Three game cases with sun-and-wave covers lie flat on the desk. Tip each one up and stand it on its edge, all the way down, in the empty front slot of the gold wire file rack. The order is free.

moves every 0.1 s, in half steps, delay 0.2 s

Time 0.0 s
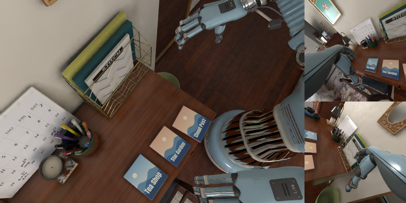C570 R545626350500600500401500484108t516523626i525655627m507655627r489656622l472656603e619614414 L550615244500600500599500516108t516477626i525345627m506345627r489344622l472344603e614593182

hold
Ri499500500m500498500
Ri497500500m499478502r500488503l500497502
Ri494500500m498444491r499453501l502470515
Ri493500500m500428471r500421477l507429508
Rm502442455r502426450l509414472
Ri497500500r502459453l504443448
Rr501489478l502479459
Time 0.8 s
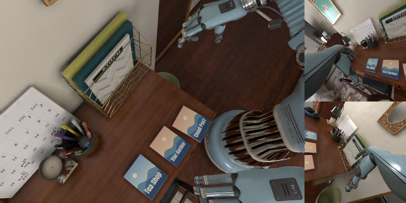C570 R545626350500600500401500484087t516523626i519655627m505598617r488604621l475620618e619614414 L550615244500600500599500516108t516477626i525345627m506345627r489344622l472344603e614593183

Rm500498495r501499497l500498480
Rm500499498r500499497l501499493
Rr500500496l501500495
R500504494499498499500r500500496
R498516483496490498500r500500497l501500499
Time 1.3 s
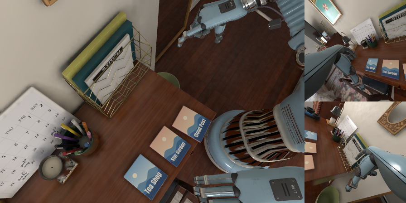C570 R545626350500600500401500484073t516523626i516655627m507569582r490563575l479561564e619614414 L550615244500600500599500516108t516477626i525345627m506345627r489344622l472344603e614593183

R493534466492480500500
R487558444486470496500
R483574427481462493500
R479584414479456492500
R480582415479456492500
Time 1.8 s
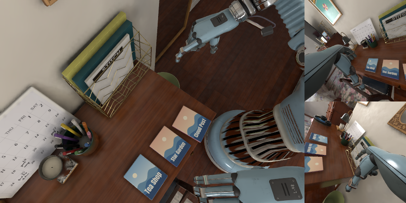C570 R543636340504600493406501466073t516523626i516655627m507569582r490563572l479561563e618617414 L550615244500600500599500516108t516477626i525345627m506345627r489344622l472344603e614593183

R483572430482464492500e455528486 Le501500499
R482566438485470492500e436588480
R484572434485468489500e431612468
R484584423484462488500
R487588420484458488500
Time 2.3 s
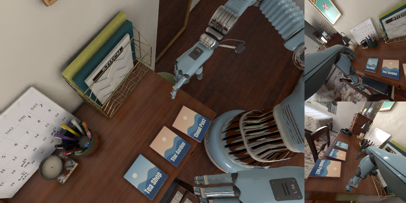C570 R539654322516597482422501438073t516523626i516655627m507569582r490563572l479561563e608624411 L550615244500600500599500516108t516477626i525345627m506345627r489344622l472344603e614593183

R491584430488462487500
R494566449492472491500
R499540469495484494500 L503498500
R501520486497492497500
R499508496
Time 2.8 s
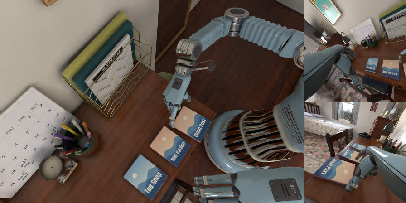C570 R536677302536591479449500414073t516523626i516655627m507569582r490563572l479561563e592650396 L550615244500600500599500516108t516477626i525345627m506345627r489344622l472344603e614593182

hold
hold
hold
hold
R500520500
R497536500
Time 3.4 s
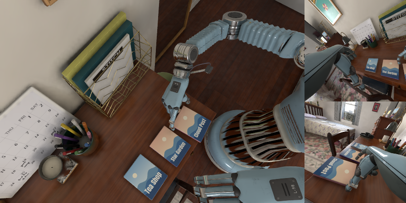C570 R536679301537591479451500413073t516523626i516655627m507569582r490563572l479561563e590652393 L550615244500600500599500516108t516477626i525345627m506345627r489344622l472344603e614593182

R497532500
R499516499
R501506499
hold
Rt500505500i500494500
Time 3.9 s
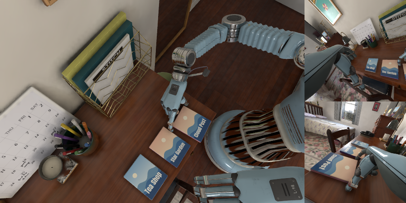C570 R535685301537591479451500413073t516523626i516655627m507569582r490563572l479561563e591655392 L550614244500600500599500516108t516477626i525345627m506345627r489344622l472344603e614593182

Rt500509502i500488500
Rt500511501i500488500
Rt500508501i500494500
Rt499503501i500499501
Rt499499500i500495502m500500497r500500497l501500498
Rm500499496r500499496l501500496
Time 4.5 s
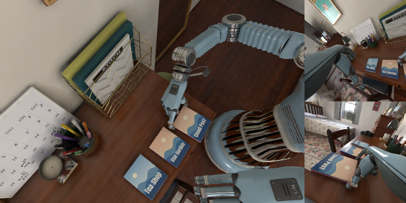C570 R536685301537591480451501413062t517529627i516646626m507569582r490563572l479561563e591655392 L550614244500600500599500516108t516477626i525345627m506345627r489344622l472344603e614593182

Rt499503499i500492501m500499496
Rm500499496r500500496l501500497
Rt500504500m500499496r500500496l500500497
R500500500
R501486499m500500496r500500497l500500497
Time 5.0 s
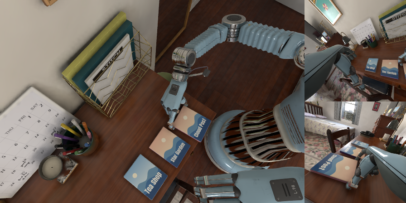C570 R535685301537591479451500413062t516528626i516645627m507568577r491562568l480561558e591655392 L550615244500600500599500516108t516477626i525345627m506345627r489344622l472344603e614593182

R504468499
R506456497r499501498
R507456496
R504472496
R501490499r500502498
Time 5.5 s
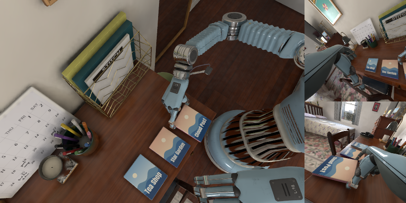C570 R536679301537591479451500413062t516528626i516645627m507568571r491562564l479561555e590653393 L550614244500600500599500516108t516477626i525345627m506345627r489344622l472344603e614593182

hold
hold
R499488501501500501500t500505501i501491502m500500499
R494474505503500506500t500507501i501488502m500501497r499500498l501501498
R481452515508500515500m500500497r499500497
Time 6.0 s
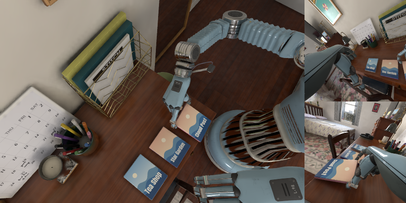C570 R537675300537591479451500413062t516528626i516645627m507568571r491564562l479561554e590651393 L550615244500600500599500516108t516477626i525345627m506345627r489344622l472344603e614593182

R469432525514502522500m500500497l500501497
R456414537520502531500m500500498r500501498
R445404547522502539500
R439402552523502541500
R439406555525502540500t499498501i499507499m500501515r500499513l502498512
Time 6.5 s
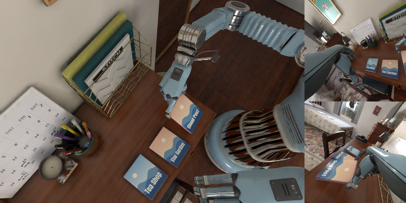C570 R527658308517598491450500414055t516532627i517639628m507568567r490564559l478563551e587641395 L550615244500600500599500516108t516477626i525345627m506345627r489344622l472344603e614593182

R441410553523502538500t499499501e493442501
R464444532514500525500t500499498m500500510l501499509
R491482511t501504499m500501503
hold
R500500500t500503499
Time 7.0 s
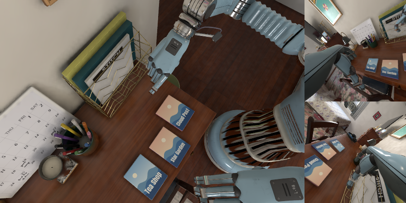C570 R513638320487599508449500414057t516532627i516642627m507568581r490563571l479560563e584626395 L550614244500600500599500516108t516477626i525345627m506345627r489344622l472344603e614593182

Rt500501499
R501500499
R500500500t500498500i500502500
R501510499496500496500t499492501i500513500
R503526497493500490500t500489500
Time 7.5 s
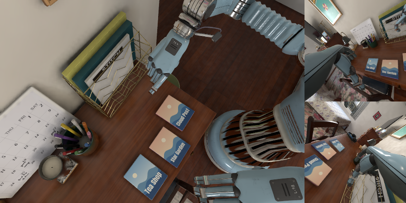C570 R513638320487599508449500414053t516536627i516642627m507569582r490563571l479560563e584626395 L550615244500600500599500516108t516477626i525345627m506345627r489344622l472344603e614593182

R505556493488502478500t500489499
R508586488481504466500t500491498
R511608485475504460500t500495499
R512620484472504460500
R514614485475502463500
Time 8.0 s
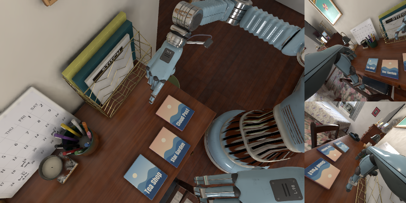C570 R515653318507600496447501415073t516523626i516655627m507569582r490563571l479560563e584633394 L550615244500600500599500516108t516477626i525345627m506345627r489344622l472344603e614593182

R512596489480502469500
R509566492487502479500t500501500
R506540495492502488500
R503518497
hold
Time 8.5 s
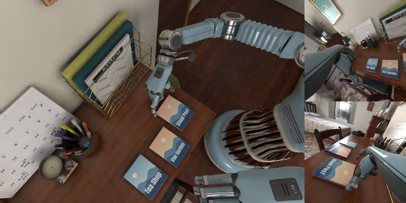C570 R519678314534591477445500416073t516522626i516655627m507569582r490563571l479560563e586650390 L550615244500600500599500516108t516477626i525345627m506345627r489344622l472344603e614593182

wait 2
R501498501500500500500
R501504501
R500522500
R500534500
R500526500
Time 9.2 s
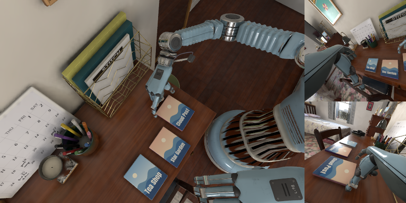C570 R519680314535591477445500416073t516523626i516655627m507569582r490563571l479560563e587652390 L550615244500600500599500516108t516477626i525345627m506345627r489344622l472344603e614593182

R501512499
R501504499
hold
Rt500508500i500491500
Rt500509502i500488500
Rt500511500i500489500
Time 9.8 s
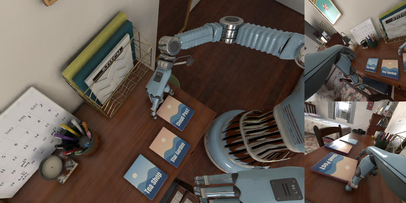C570 R519685313535591477445500416073t516522626i516655627m507569582r490563571l479560563e587654389 L550614244500600500599500516108t516477626i525345627m506345627r489344622l472344603e614593182

Rt499506502
R500506500t499501500i500498501m500500499l501500499
Ri500495502m500499496r500500497l501500497
Rr500500496l501500496
Rt499502500m500499496r500500496
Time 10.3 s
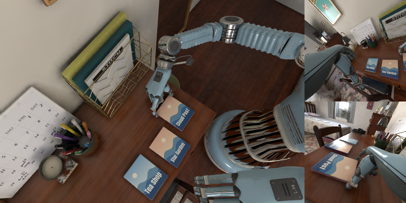C570 R519685314535591477445500416063t517528627i516646626m507569582r490563571l479560563e587654389 L550615244500600500599500516108t516477626i525345627m506345627r489344622l472344603e614593182

Rm500499496r500500496l501500497
R501504501m500499496r500500496l501500497
R503500500m500499496r500500496l501500497
R503484500e498486507
R504466499m500501497r499501498l500501498
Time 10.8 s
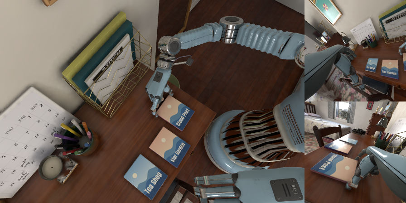C570 R519685313535591477445500416063t517527627i516645627m507568575r491563565l480560558e587654389 L550615244500600500599500516108t516477626i525345627m506345627r489344622l472344603e614593182

R506454497
R507460496
R504476496
hold
hold
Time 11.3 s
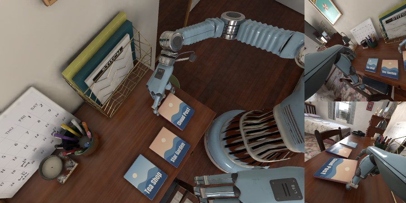C570 R520678313535591477445500416063t516527627i516645627m507568571r490564562l479562555e587650391 L550614244500600500599500516108t516477626i525345627m506345627r489344622l472344603e614593182

R497488503501500501500
R494472505504500504500t501505501i500493502r500500499l501500499
R486448515511500515500t501506501i500491502m500500498r500501498l500500498
R478426523518500526500m500500497r500501497l500501497
R467404532525500537500m500500497
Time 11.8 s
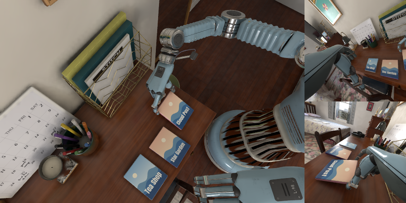C570 R519673313534592478445500416062t516528627i516645627m507568571r490564562l479562555e586648391 L550615244500600500599500516108t516477626i525345627m506345627r489344622l472344603e614593182

R460394539529498544500m500500498r499501498
R458390543530498546500m500500498l501500499
R458388543530500546500
R459390545529500544500
R459392547529498544500
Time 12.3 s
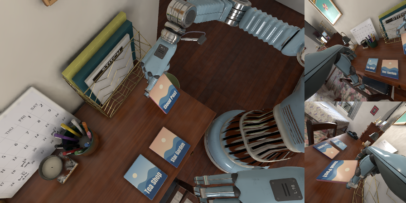C570 R508648324500600501446501416061t517529627i516645627m507568567r490565559l478563552e583632394 L550615244500600500599500516108t516477626i525345627m506345627r489344622l472344603e614593182

R455400551530498546500
R452408554530500546500e505458503
R452432554529500544500
R455458549525500540500
R465486536518500529500
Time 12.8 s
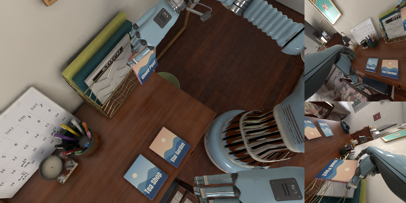C570 R494619339459587528446501416061t517529627i516645627m507568566r490565558l478563551e582618393 L550615244500600500599500516108t516477626i525345627m506345627r489344622l472344603e614593182

R479500522512500519500
R492502510507498510500
hold
R500500500
hold
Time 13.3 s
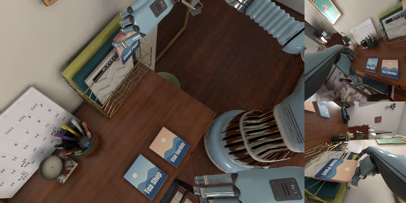C570 R485613348440569539446501416061t517529627i516645627m507568566r490565558l478563551e584617395 L550615244500600500599500516108t516477626i525345627m506345627r489344622l472344603e614593182

R501502499
R501516499497502497500
R501536501495502494500
R501566501496500493500
R501590501496498493500
R503604500
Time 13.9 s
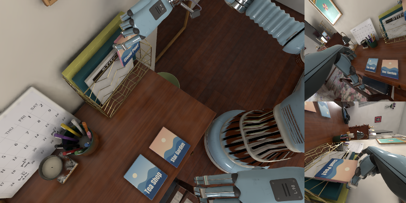C570 R485616348441570539446501416061t517529627i516645627m507568566r490565558l478563551e585619396 L550614244500600500599500516108t516477626i525345627m506345627r489344622l472344603e614593182

R501604499
R500592500
R499576501
R499556501
R499540501
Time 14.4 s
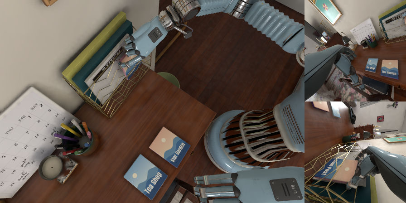C570 R485642348443574537447501415061t517529627i516645627m507568566r490565558l478563551e590630400 L550615244500600500599500516108t516477626i525345627m506345627r489344622l472344603e614593182

R499524501
R499514501
R500506500
hold
hold
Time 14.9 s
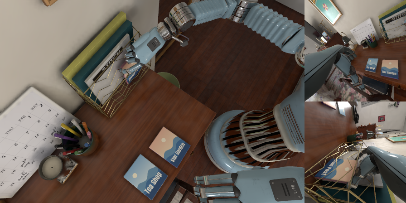C570 R484655348443574537447501415061t517529627i516645627m507568566r490565558l478563551e591635400 L550615244500600500599500516108t516477626i525345627m506345627r489344622l472344603e614593182

hold
Rt500503500i501495501
Rt501500500i501500500l500500501
Rt500498500i500502500l500500501
Rt500496500i500504500l501500500
R500498500i500509500m500500504r500500502l501500502
Rt499497500m500500509r501498505l501498504
Rm500499510r501496507l502497506
Rm500501509r500499507l501499506
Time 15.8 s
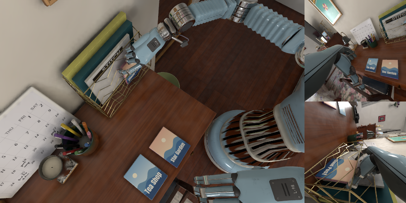C570 R484655348443574537447501415068t517525627i516651627m507568567r490565559l478563552e591635400 L550615244500600500599500516108t516477626i525345627m506345627r489344622l472344603e614593182

Rm500501506l501500505
Rm500501504r500502504l501501503
R503496500r500500503l501501502
R504490499r500500503l501500502
R509474492
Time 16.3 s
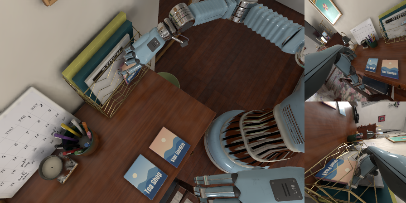C570 R484655348443574537447501415072t516523627i516656627m507569580r491563568l479560561e591635400 L550615244500600500599500516108t516477626i525345627m506345627r489344622l472344603e614593182

R517456482497502497500
R526448463493502493500
R535452437488500484500
R534472413483502472500
R531500394476502465500
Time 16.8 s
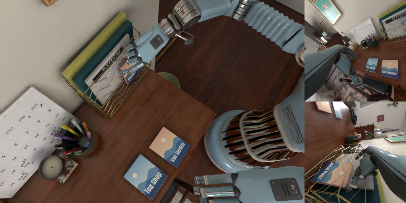C570 R487648345445575536446501416072t516523627i516656627m507569581r491563571l479560563e590631400 L550615244500600500599500516108t516477626i525345627m506345627r489344622l472344603e614593182

R530526387472502460500e449512449
R530546390470502457500
R530560395470502457500
R529570398468502456500
R531576402467502454500
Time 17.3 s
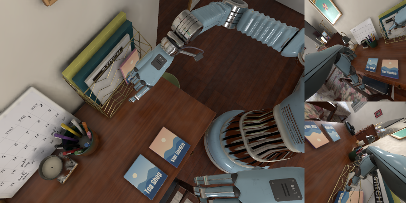C570 R498649315475595517444501417072t516523627i516656627m507569581r491563571l479560563e578633388 L550615244500600500599500516108t516477626i525345627m506345627r489344622l472344603e614593182

R532582407467504454500
R533580417468504456500
R532572431470502460500
R525556450476502470500
R517534471485502481500
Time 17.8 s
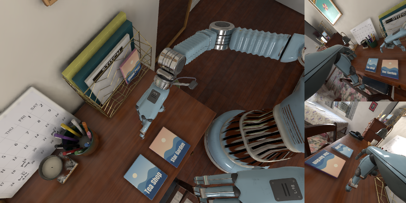C570 R509671287518598488442501418072t516523627i516656627m507569581r491563571l479560563e573648373 L550615244500600500599500516108t516477626i525345627m506345627r489344622l472344603e614593183

R509516486492500491500
R502506496497500497500
hold
hold
hold
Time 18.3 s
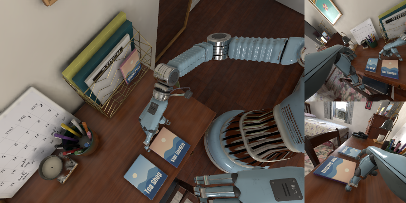C570 R513679279534591475442500419072t516523627i516656627m507569581r491563571l479560563e574656368 L550614244500600500599500516108t516477626i525345627m506345627r489344622l472344603e614593182

R499516496500498500500
R496532493500496500500
R497530494500496500500
R500516497
R500506500
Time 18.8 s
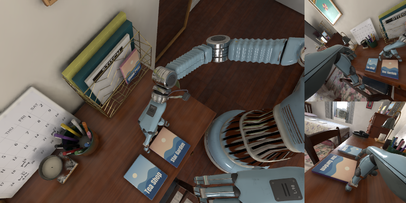C570 R513684278535590476443500418072t516523627i516656627m507569581r491563571l479560563e574657367 L550615244500600500599500516108t516477626i525345627m506345627r489344622l472344603e614593182

R500502500
Rt500499500
Rt500505500i500493501
Rt500509502i500487500
Rt500511501
R501504501t500509500i500495500
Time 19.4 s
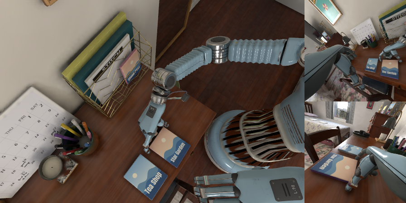C570 R513685278535591476444500417069t516524627i516652627m507569581r491563571l479560563e574658366 L550615244500600500599500516108t516477626i525345627m506345627r489344622l472344603e614593182

Rt499504501i500499501l501500499
Rt499498500i500496502m500500497r500500497l501500497
Rt499497500m500499496r500500496l501500496
Rt499502499i500491501m500499496r500500496
Rt500504500i500492501m500499496r500500496l501500497
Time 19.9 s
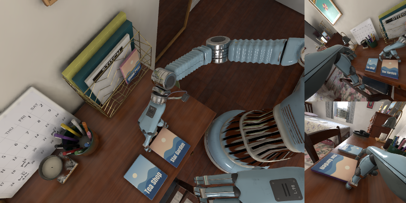C570 R513685278535591476444500417063t516528627i516647627m507569579r491563569l479560561e574658366 L550615244500600500599500516108t516477626i525345627m506345627r489344622l472344603e614593182

Rm500499496r499500496l501500497
R501500499
R501488499m500500497r499501497l500501497
R503472500
R504458499
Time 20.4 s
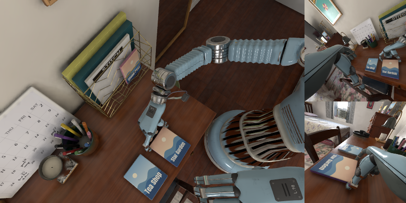C570 R513685278535591476444500417062t516527627i516644627m507567574r491562564l479561557e574658366 L550615244500600500599500516108t516477626i525345627m506345627r489344622l472344603e614593182

R507460496
R504474496
hold
hold
hold
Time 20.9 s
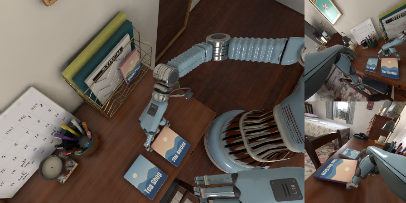C570 R514676277535591476443500418062t516527627i516644627m507567572r490563562l479562555e572655367 L550614244500600500599500516108t516477626i525345627m506345627r489344622l472344603e614593182

R500490503t500505501i500493502
R494476505501500504500t500507501i500490502m500501498r500501498l501500499
R484454515508500512500t500507501i500489502m500500497r500501497l500500497
R473434524515500519500m500500497
R460416533518498526500m500500497r499501497
R450406543522498534500l501501498e480424507
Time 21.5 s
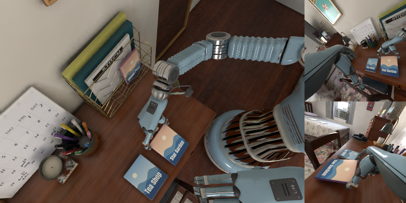C570 R512671279531593478443500418061t516529627i516645627m507568570r491564561l479562554e571651367 L550615244500600500599500516108t516477626i525345627m506345627r489344622l472344603e614593182

R446402548525500537500
R446404548526500538500
R446404548526498538500
R445406549526498538500
R445406552525500540500
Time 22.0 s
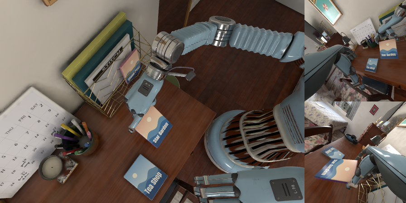C570 R497647291501600499444500417061t516529627i516645627m507568567r490564558l478563551e566632369 L550614244500600500599500516108t516477626i525345627m506345627r489344622l472344603e614593182

R445410552525500540500
R442416555526500541500
R440426559526500541500
R446448557526498538500
R453470550524498535500
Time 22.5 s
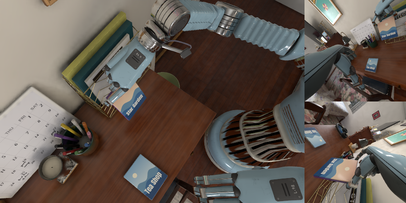C570 R479622307465591523445500416061t516529627i516645627m507568567r490564558l478563551e565617367 L550615244500600500599500516108t516477626i525345627m506345627r489344622l472344603e614593182

R465488536517500528500
R480502523510500518500
R492504510505500509500
hold
hold
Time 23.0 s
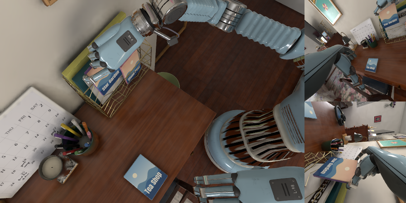C570 R467613319442572538446501416061t516529627i516645627m507568567r490564558l478563551e566615370 L550615244500600500599500516108t516477626i525345627m506345627r489344622l472344603e614593182

hold
hold
R501516499500500503500
R501538499501500504500
R501568501503500503500e511534525
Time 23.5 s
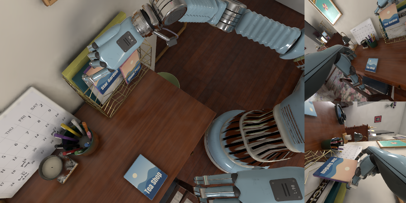C570 R467614320441571538446500416061t516529627i516645627m507568567r490564558l478563551e566615370 L550615244500600500599500516108t516477626i525345627m506345627r489344622l472344603e614593182

R503592500
R503604500501498501500
R500604500
R499592501
R499576501
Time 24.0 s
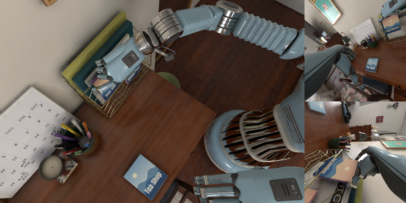C570 R467633320439569539446500416061t516529627i516645627m507568567r490564558l478563551e569626376 L550615244500600500599500516108t516477626i525345627m506345627r489344622l472344603e614593182

R499556501
R499540501
R500526503
R500514503
R500504500
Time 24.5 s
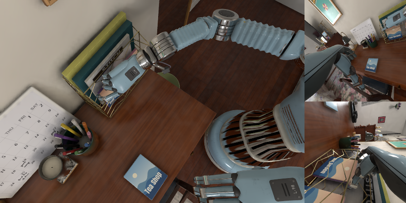C570 R466653320439569539447500415061t516529627i516645627m507568567r490564558l478563551e571636377 L550615244500600500599500516108t516477626i525345627m506345627r489344622l472344603e614593182

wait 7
Rt500503500i501494501
Rt499500500i500500501l500500501
Rt500498500i500502500l500500501
Rt500497500i499504500l501500500
Rt501497500i500510500m500500504r500500502l501500502
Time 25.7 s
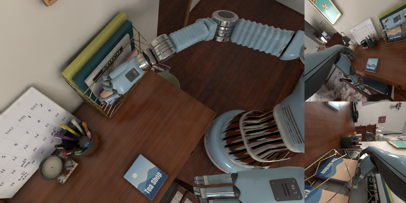C570 R466655320439569539447500415063t516528627i516646627m507568567r490564558l478563551e571637377 L550615244500600500599500516108t516477626i525345627m506345627r489344622l472344603e614593182

Rt500497500m500500508r500499506l502498506
Ri500505500m500500510r500499505l501499504
Rm500501508r500499508l502497505
Rt500499500i500499501m500501506r500500506l501499504
Rr500500506l501499504
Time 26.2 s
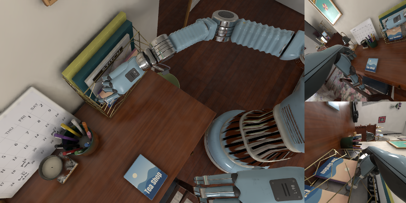C570 R466655320439569539447500415072t516524627i516656627m507568576r490563563l479561556e571637377 L550615244500600500599500516108t516477626i525345627m506345627r489344622l472344603e614593182

R503494500
R504490499m500500501r500500503l501501502
R507478493499500499500
R513464488
R521450473496502493500
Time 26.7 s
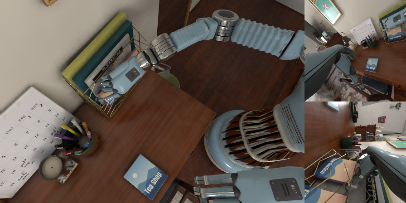C570 R467653320439569539447500415073t516523627i516655628m507569581r490563571l479560562e571636378 L550615244500600500599500516108t516477626i525345627m506345627r489344622l472344603e614593182

R525442453490502482500
R524454430482502474500
R520476409476502465500
R515502397475502460500
R513528394474502462500
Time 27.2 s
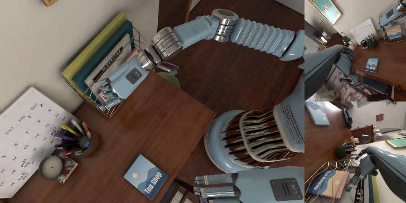C570 R473642307451581532445500416073t516523627i516655628m507569581r490563572l479561562e567630372 L550614244500600500599500516108t516477626i525345627m506345627r489344622l472344603e614593183

R513550397474502462500
R514564404475502463500
R516570407475502466500
R519576410475502466500
R523578415475502466500
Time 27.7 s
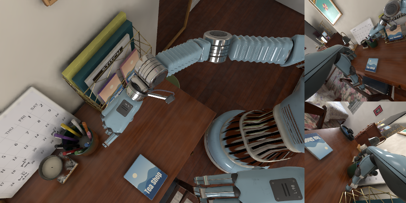C570 R478654278486598510444501417073t516523627i516655628m507569581r490563572l479561562e560631349 L550615244500600500599500516108t516477626i525345627m506345627r489344622l472344603e614593182

R528576421476502468500
R529568431479504471500
R530556444481502476500
R525538459485502484500
R517522477491502490500
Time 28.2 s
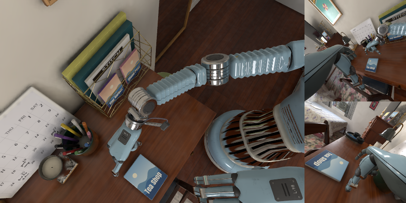C570 R487674255517598489442501418073t516523627i516655628m507569581r490563572l479561562e561639332 L550615244500600500599500516108t516477626i525345627m506345627r489344622l472344603e614593183

R509510489
R503502497499500499500
hold
hold
hold
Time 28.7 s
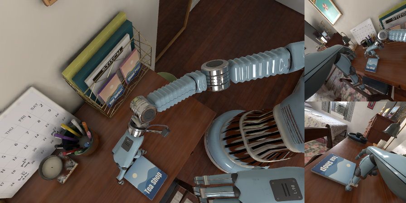C570 R490679250524596483442500419073t516523627i516655628m507569581r490563572l479561562e562642328 L550615244500600500599500516108t516477626i525345627m506345627r489344622l472344603e614593182

R500518500
R500534500
R500530500
R501516501
R503506500
hold
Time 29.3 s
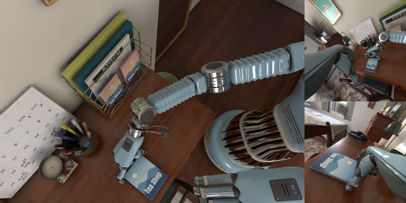C570 R490684250524596483442500419073t516523627i516655628m507569581r490563572l479561562e563644327 L550615244500600500599500516108t516477626i525345627m506345627r489344622l472344603e614593182

hold
Rt500508501i500488499
Rt500510502
Rt500510500i500490500
Rt499506501i500500501
Rt499499500i500497502m500500498r500500498l501500498
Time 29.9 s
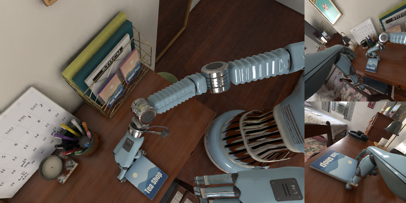C570 R490684250524596483442500419063t516528627i516646627m507569581r490563572l479561562e563644327 L550614244500600500599500516108t516477626i525345627m506345627r489344622l472344603e614593182

Rt500497500m500499496r500500496l501500497
Rt500500499i500492501m500499496l501500496
Rm500499496r500500496l501500497
Rt500503500m500500496r500500496l500500497
hold
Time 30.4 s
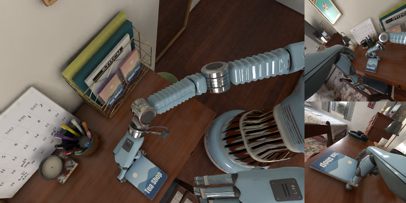C570 R490684250524596483442500419063t516527627i516645627m507568577r491563568l479561559e563644327 L550615244500600500599500516108t516477626i525345627m506345627r489344622l472344603e614593182

R500492500r499501498
R503476500m500500499e495486510
R506454497
R510438493
R515440489
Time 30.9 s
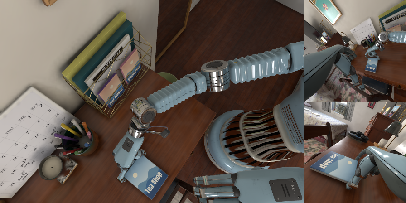C570 R490681250524596483442500419062t516527627i516644627m507568573r490563565l479561556e563643328 L550614244500600500599500516108t516477626i525345627m506345627r489344622l472344603e614593182

R515448489
R513464494
R507484496
hold
hold
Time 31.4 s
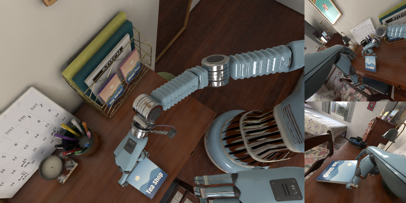C570 R493669247523596483442500419062t516527627i516644627m507568573r490563565l479561556e561639331 L550615244500600500599500516108t516477626i525345627m506345627r489344622l472344603e614593182

hold
R500488503t500505500i500493501m500500499r500500499l501500499
R497476508503500503500t500507501i501490502m500500497r500501497l501501497
R492458526507500507500m500500496r500500496
R485440543509498513500i501489502m500500496l501501497
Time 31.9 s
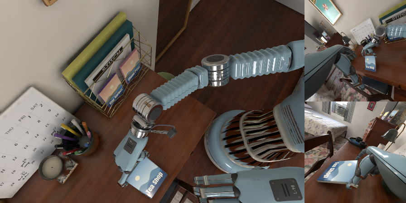C570 R493667248524596483442500419062t516528626i516645627m507568573r490563564l479561556e561639331 L550615244500600500599500516108t516477626i525345627m506345627r489344622l472344603e614593182

R480428564513498518500m500500497r500501497l500500497
R476422581517498522500
R475418589517498525500
R478420592516498523500m500501498r499501498
R479422594517498522500
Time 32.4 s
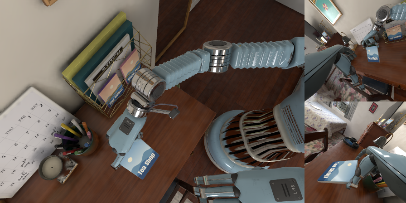C570 R487649264507600495443500418061t516529627i516645627m507568568r491564559l478562551e559630339 L550615244500600500599500516108t516477626i525345627m506345627r489344622l472344603e614593182

R481424595519498524500
R484424595517498525500e508456554
R485428600516498523500
R487432603517498522500
R489438604517498522500
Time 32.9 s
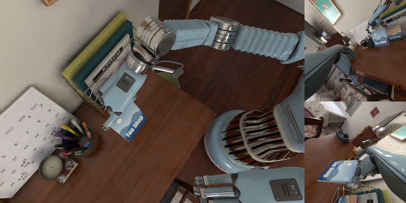C570 R481628291484598511444500417062t516529627i516645627m507569566r490564558l478562551e560619354 L550615244500600500599500516108t516477626i525345627m506345627r489344622l472344603e614593182

R489446607517498525500
R493456609517498525500
R496474600516500523500
R498488585515500519500
R500498559511498515500
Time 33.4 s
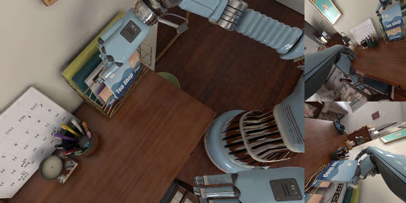C570 R477614319464590524446500416062t516529627i516645627m507569566r490564558l478562551e566613369 L550615244500600500599500516108t516477626i525345627m506345627r489344622l472344603e614593182

R502504536507498510500
hold
R501500504
hold
hold
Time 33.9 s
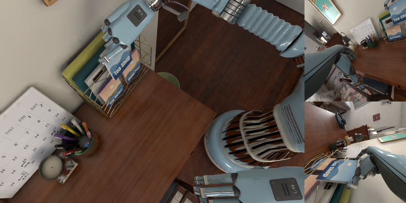C570 R476613333452583531446500416062t516529627i516645627m507569566r490564558l478562551e570615379 L550615244500600500599500516108t516477626i525345627m506345627r489344622l472344603e614593182

R504516499
R506538497
R504568499e518538526
R504592499e522548531
R503604500500500500500e524554530
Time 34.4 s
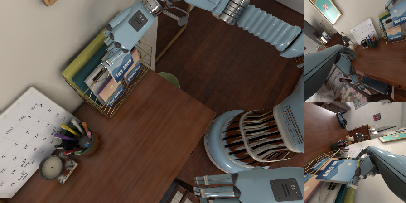C570 R477619333453583531446500416062t516529627i516645627m507569566r490564558l478562551e571618380 L550615244500600500599500516108t516477626i525345627m506345627r489344622l472344603e614593182

R500604500
R501592499
R501576499
R501556501
R503542500
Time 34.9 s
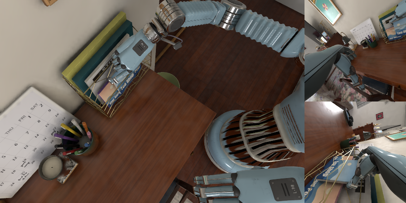C570 R477646333453582531446501416062t516529627i516645627m507569566r490564558l478562551e576631386 L550615244500600500599500516108t516477626i525345627m506345627r489344622l472344603e614593182

R501526499
R500514500t501506501i499489502
hold
hold
R501498499
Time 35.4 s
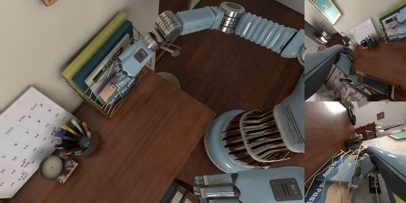C570 R477655333453582531446501416062t517529627i516645627m507569566r490564558l478562551e578636387 L550615244500600500599500516108t516477626i525345627m506345627r489344622l472344603e614593182

hold
Rt500504501i501492502
Rt500501500i500497500
Rt500499500i500501500
Rt500497500i500503500
Rt500497500i500505500
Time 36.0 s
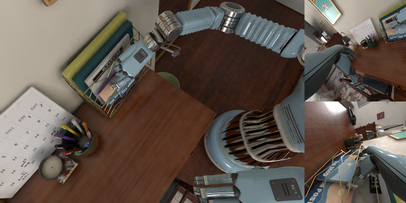C570 R477655333453583531446501416063t517528627i515645627m507569566r490564558l478562551e578636387 L550615244500600500599500516108t516477626i525345627m506345627r489344622l472344603e614593182

Rt500496500i501510501m500499507r500501504l501498504
Ri501507501m500499510r500499505l501499507
Rm500499510r500499510l501500505
Rt499500500m500501508r500500505l501500503
Rm500501505r500501504l501500502
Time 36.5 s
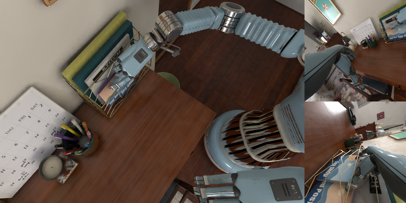C570 R477655333453583531446501416072t517523627i516656628m507568574r490564562l479561556e578636387 L550615244500600500599500516108t516477626i525345627m506345627r489344622l472344603e614593182

R500498500m500501504r500500503l501500502
R503492500r500500503l501500502
R506484497l501500502
R516468491r500500502l501500502
R529452482l501500502
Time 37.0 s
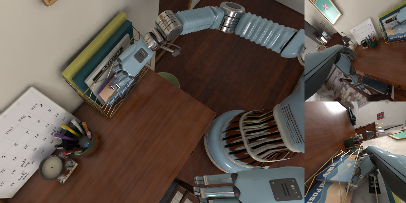C570 R478654333453583531446501416072t516523627i516656628m507569581r491564569l479561560e578636387 L550615244500600500599500516108t516477626i525345627m506345627r489344622l472344603e614593182

R548438470r500499502
R565434458
R575438452500500500500
R575446452
R559460463500500500500
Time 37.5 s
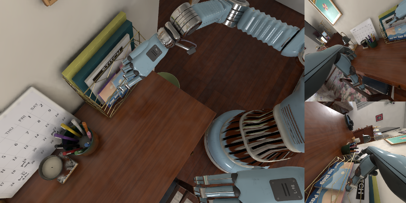C570 R490639325452582531446500416072t516523627i516656628m507569581r491563572l479561562e579630390 L550615244500600500599500516108t516477626i525345627m506345627r489344622l472344603e614593182

R538476477
R519490488
hold
R500500500
hold
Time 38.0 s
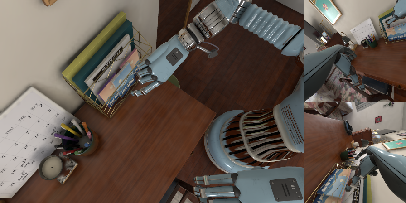C570 R501632318452582531446500416072t516523627i516656628m507569581r491563572l479561562e579626391 L550615244500600500599500516108t516477626i525345627m506345627r489344622l472344603e614593182

hold
hold
hold
hold
hold
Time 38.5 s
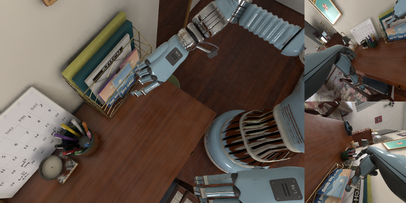C570 R501632318452582531446500416072t516523627i516656628m507569581r491563572l479561562e579626390 L550615244500600500599500516108t516477626i525345627m506345627r489344622l472344603e614593182

hold
hold
hold
hold
hold
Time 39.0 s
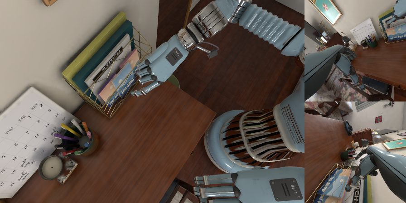C570 R501632318452582531446500416072t516523627i516656628m507569581r491563572l479561562e579626390 L550615244500600500599500516108t516477626i525345627m506345627r489344622l472344603e614593182

done
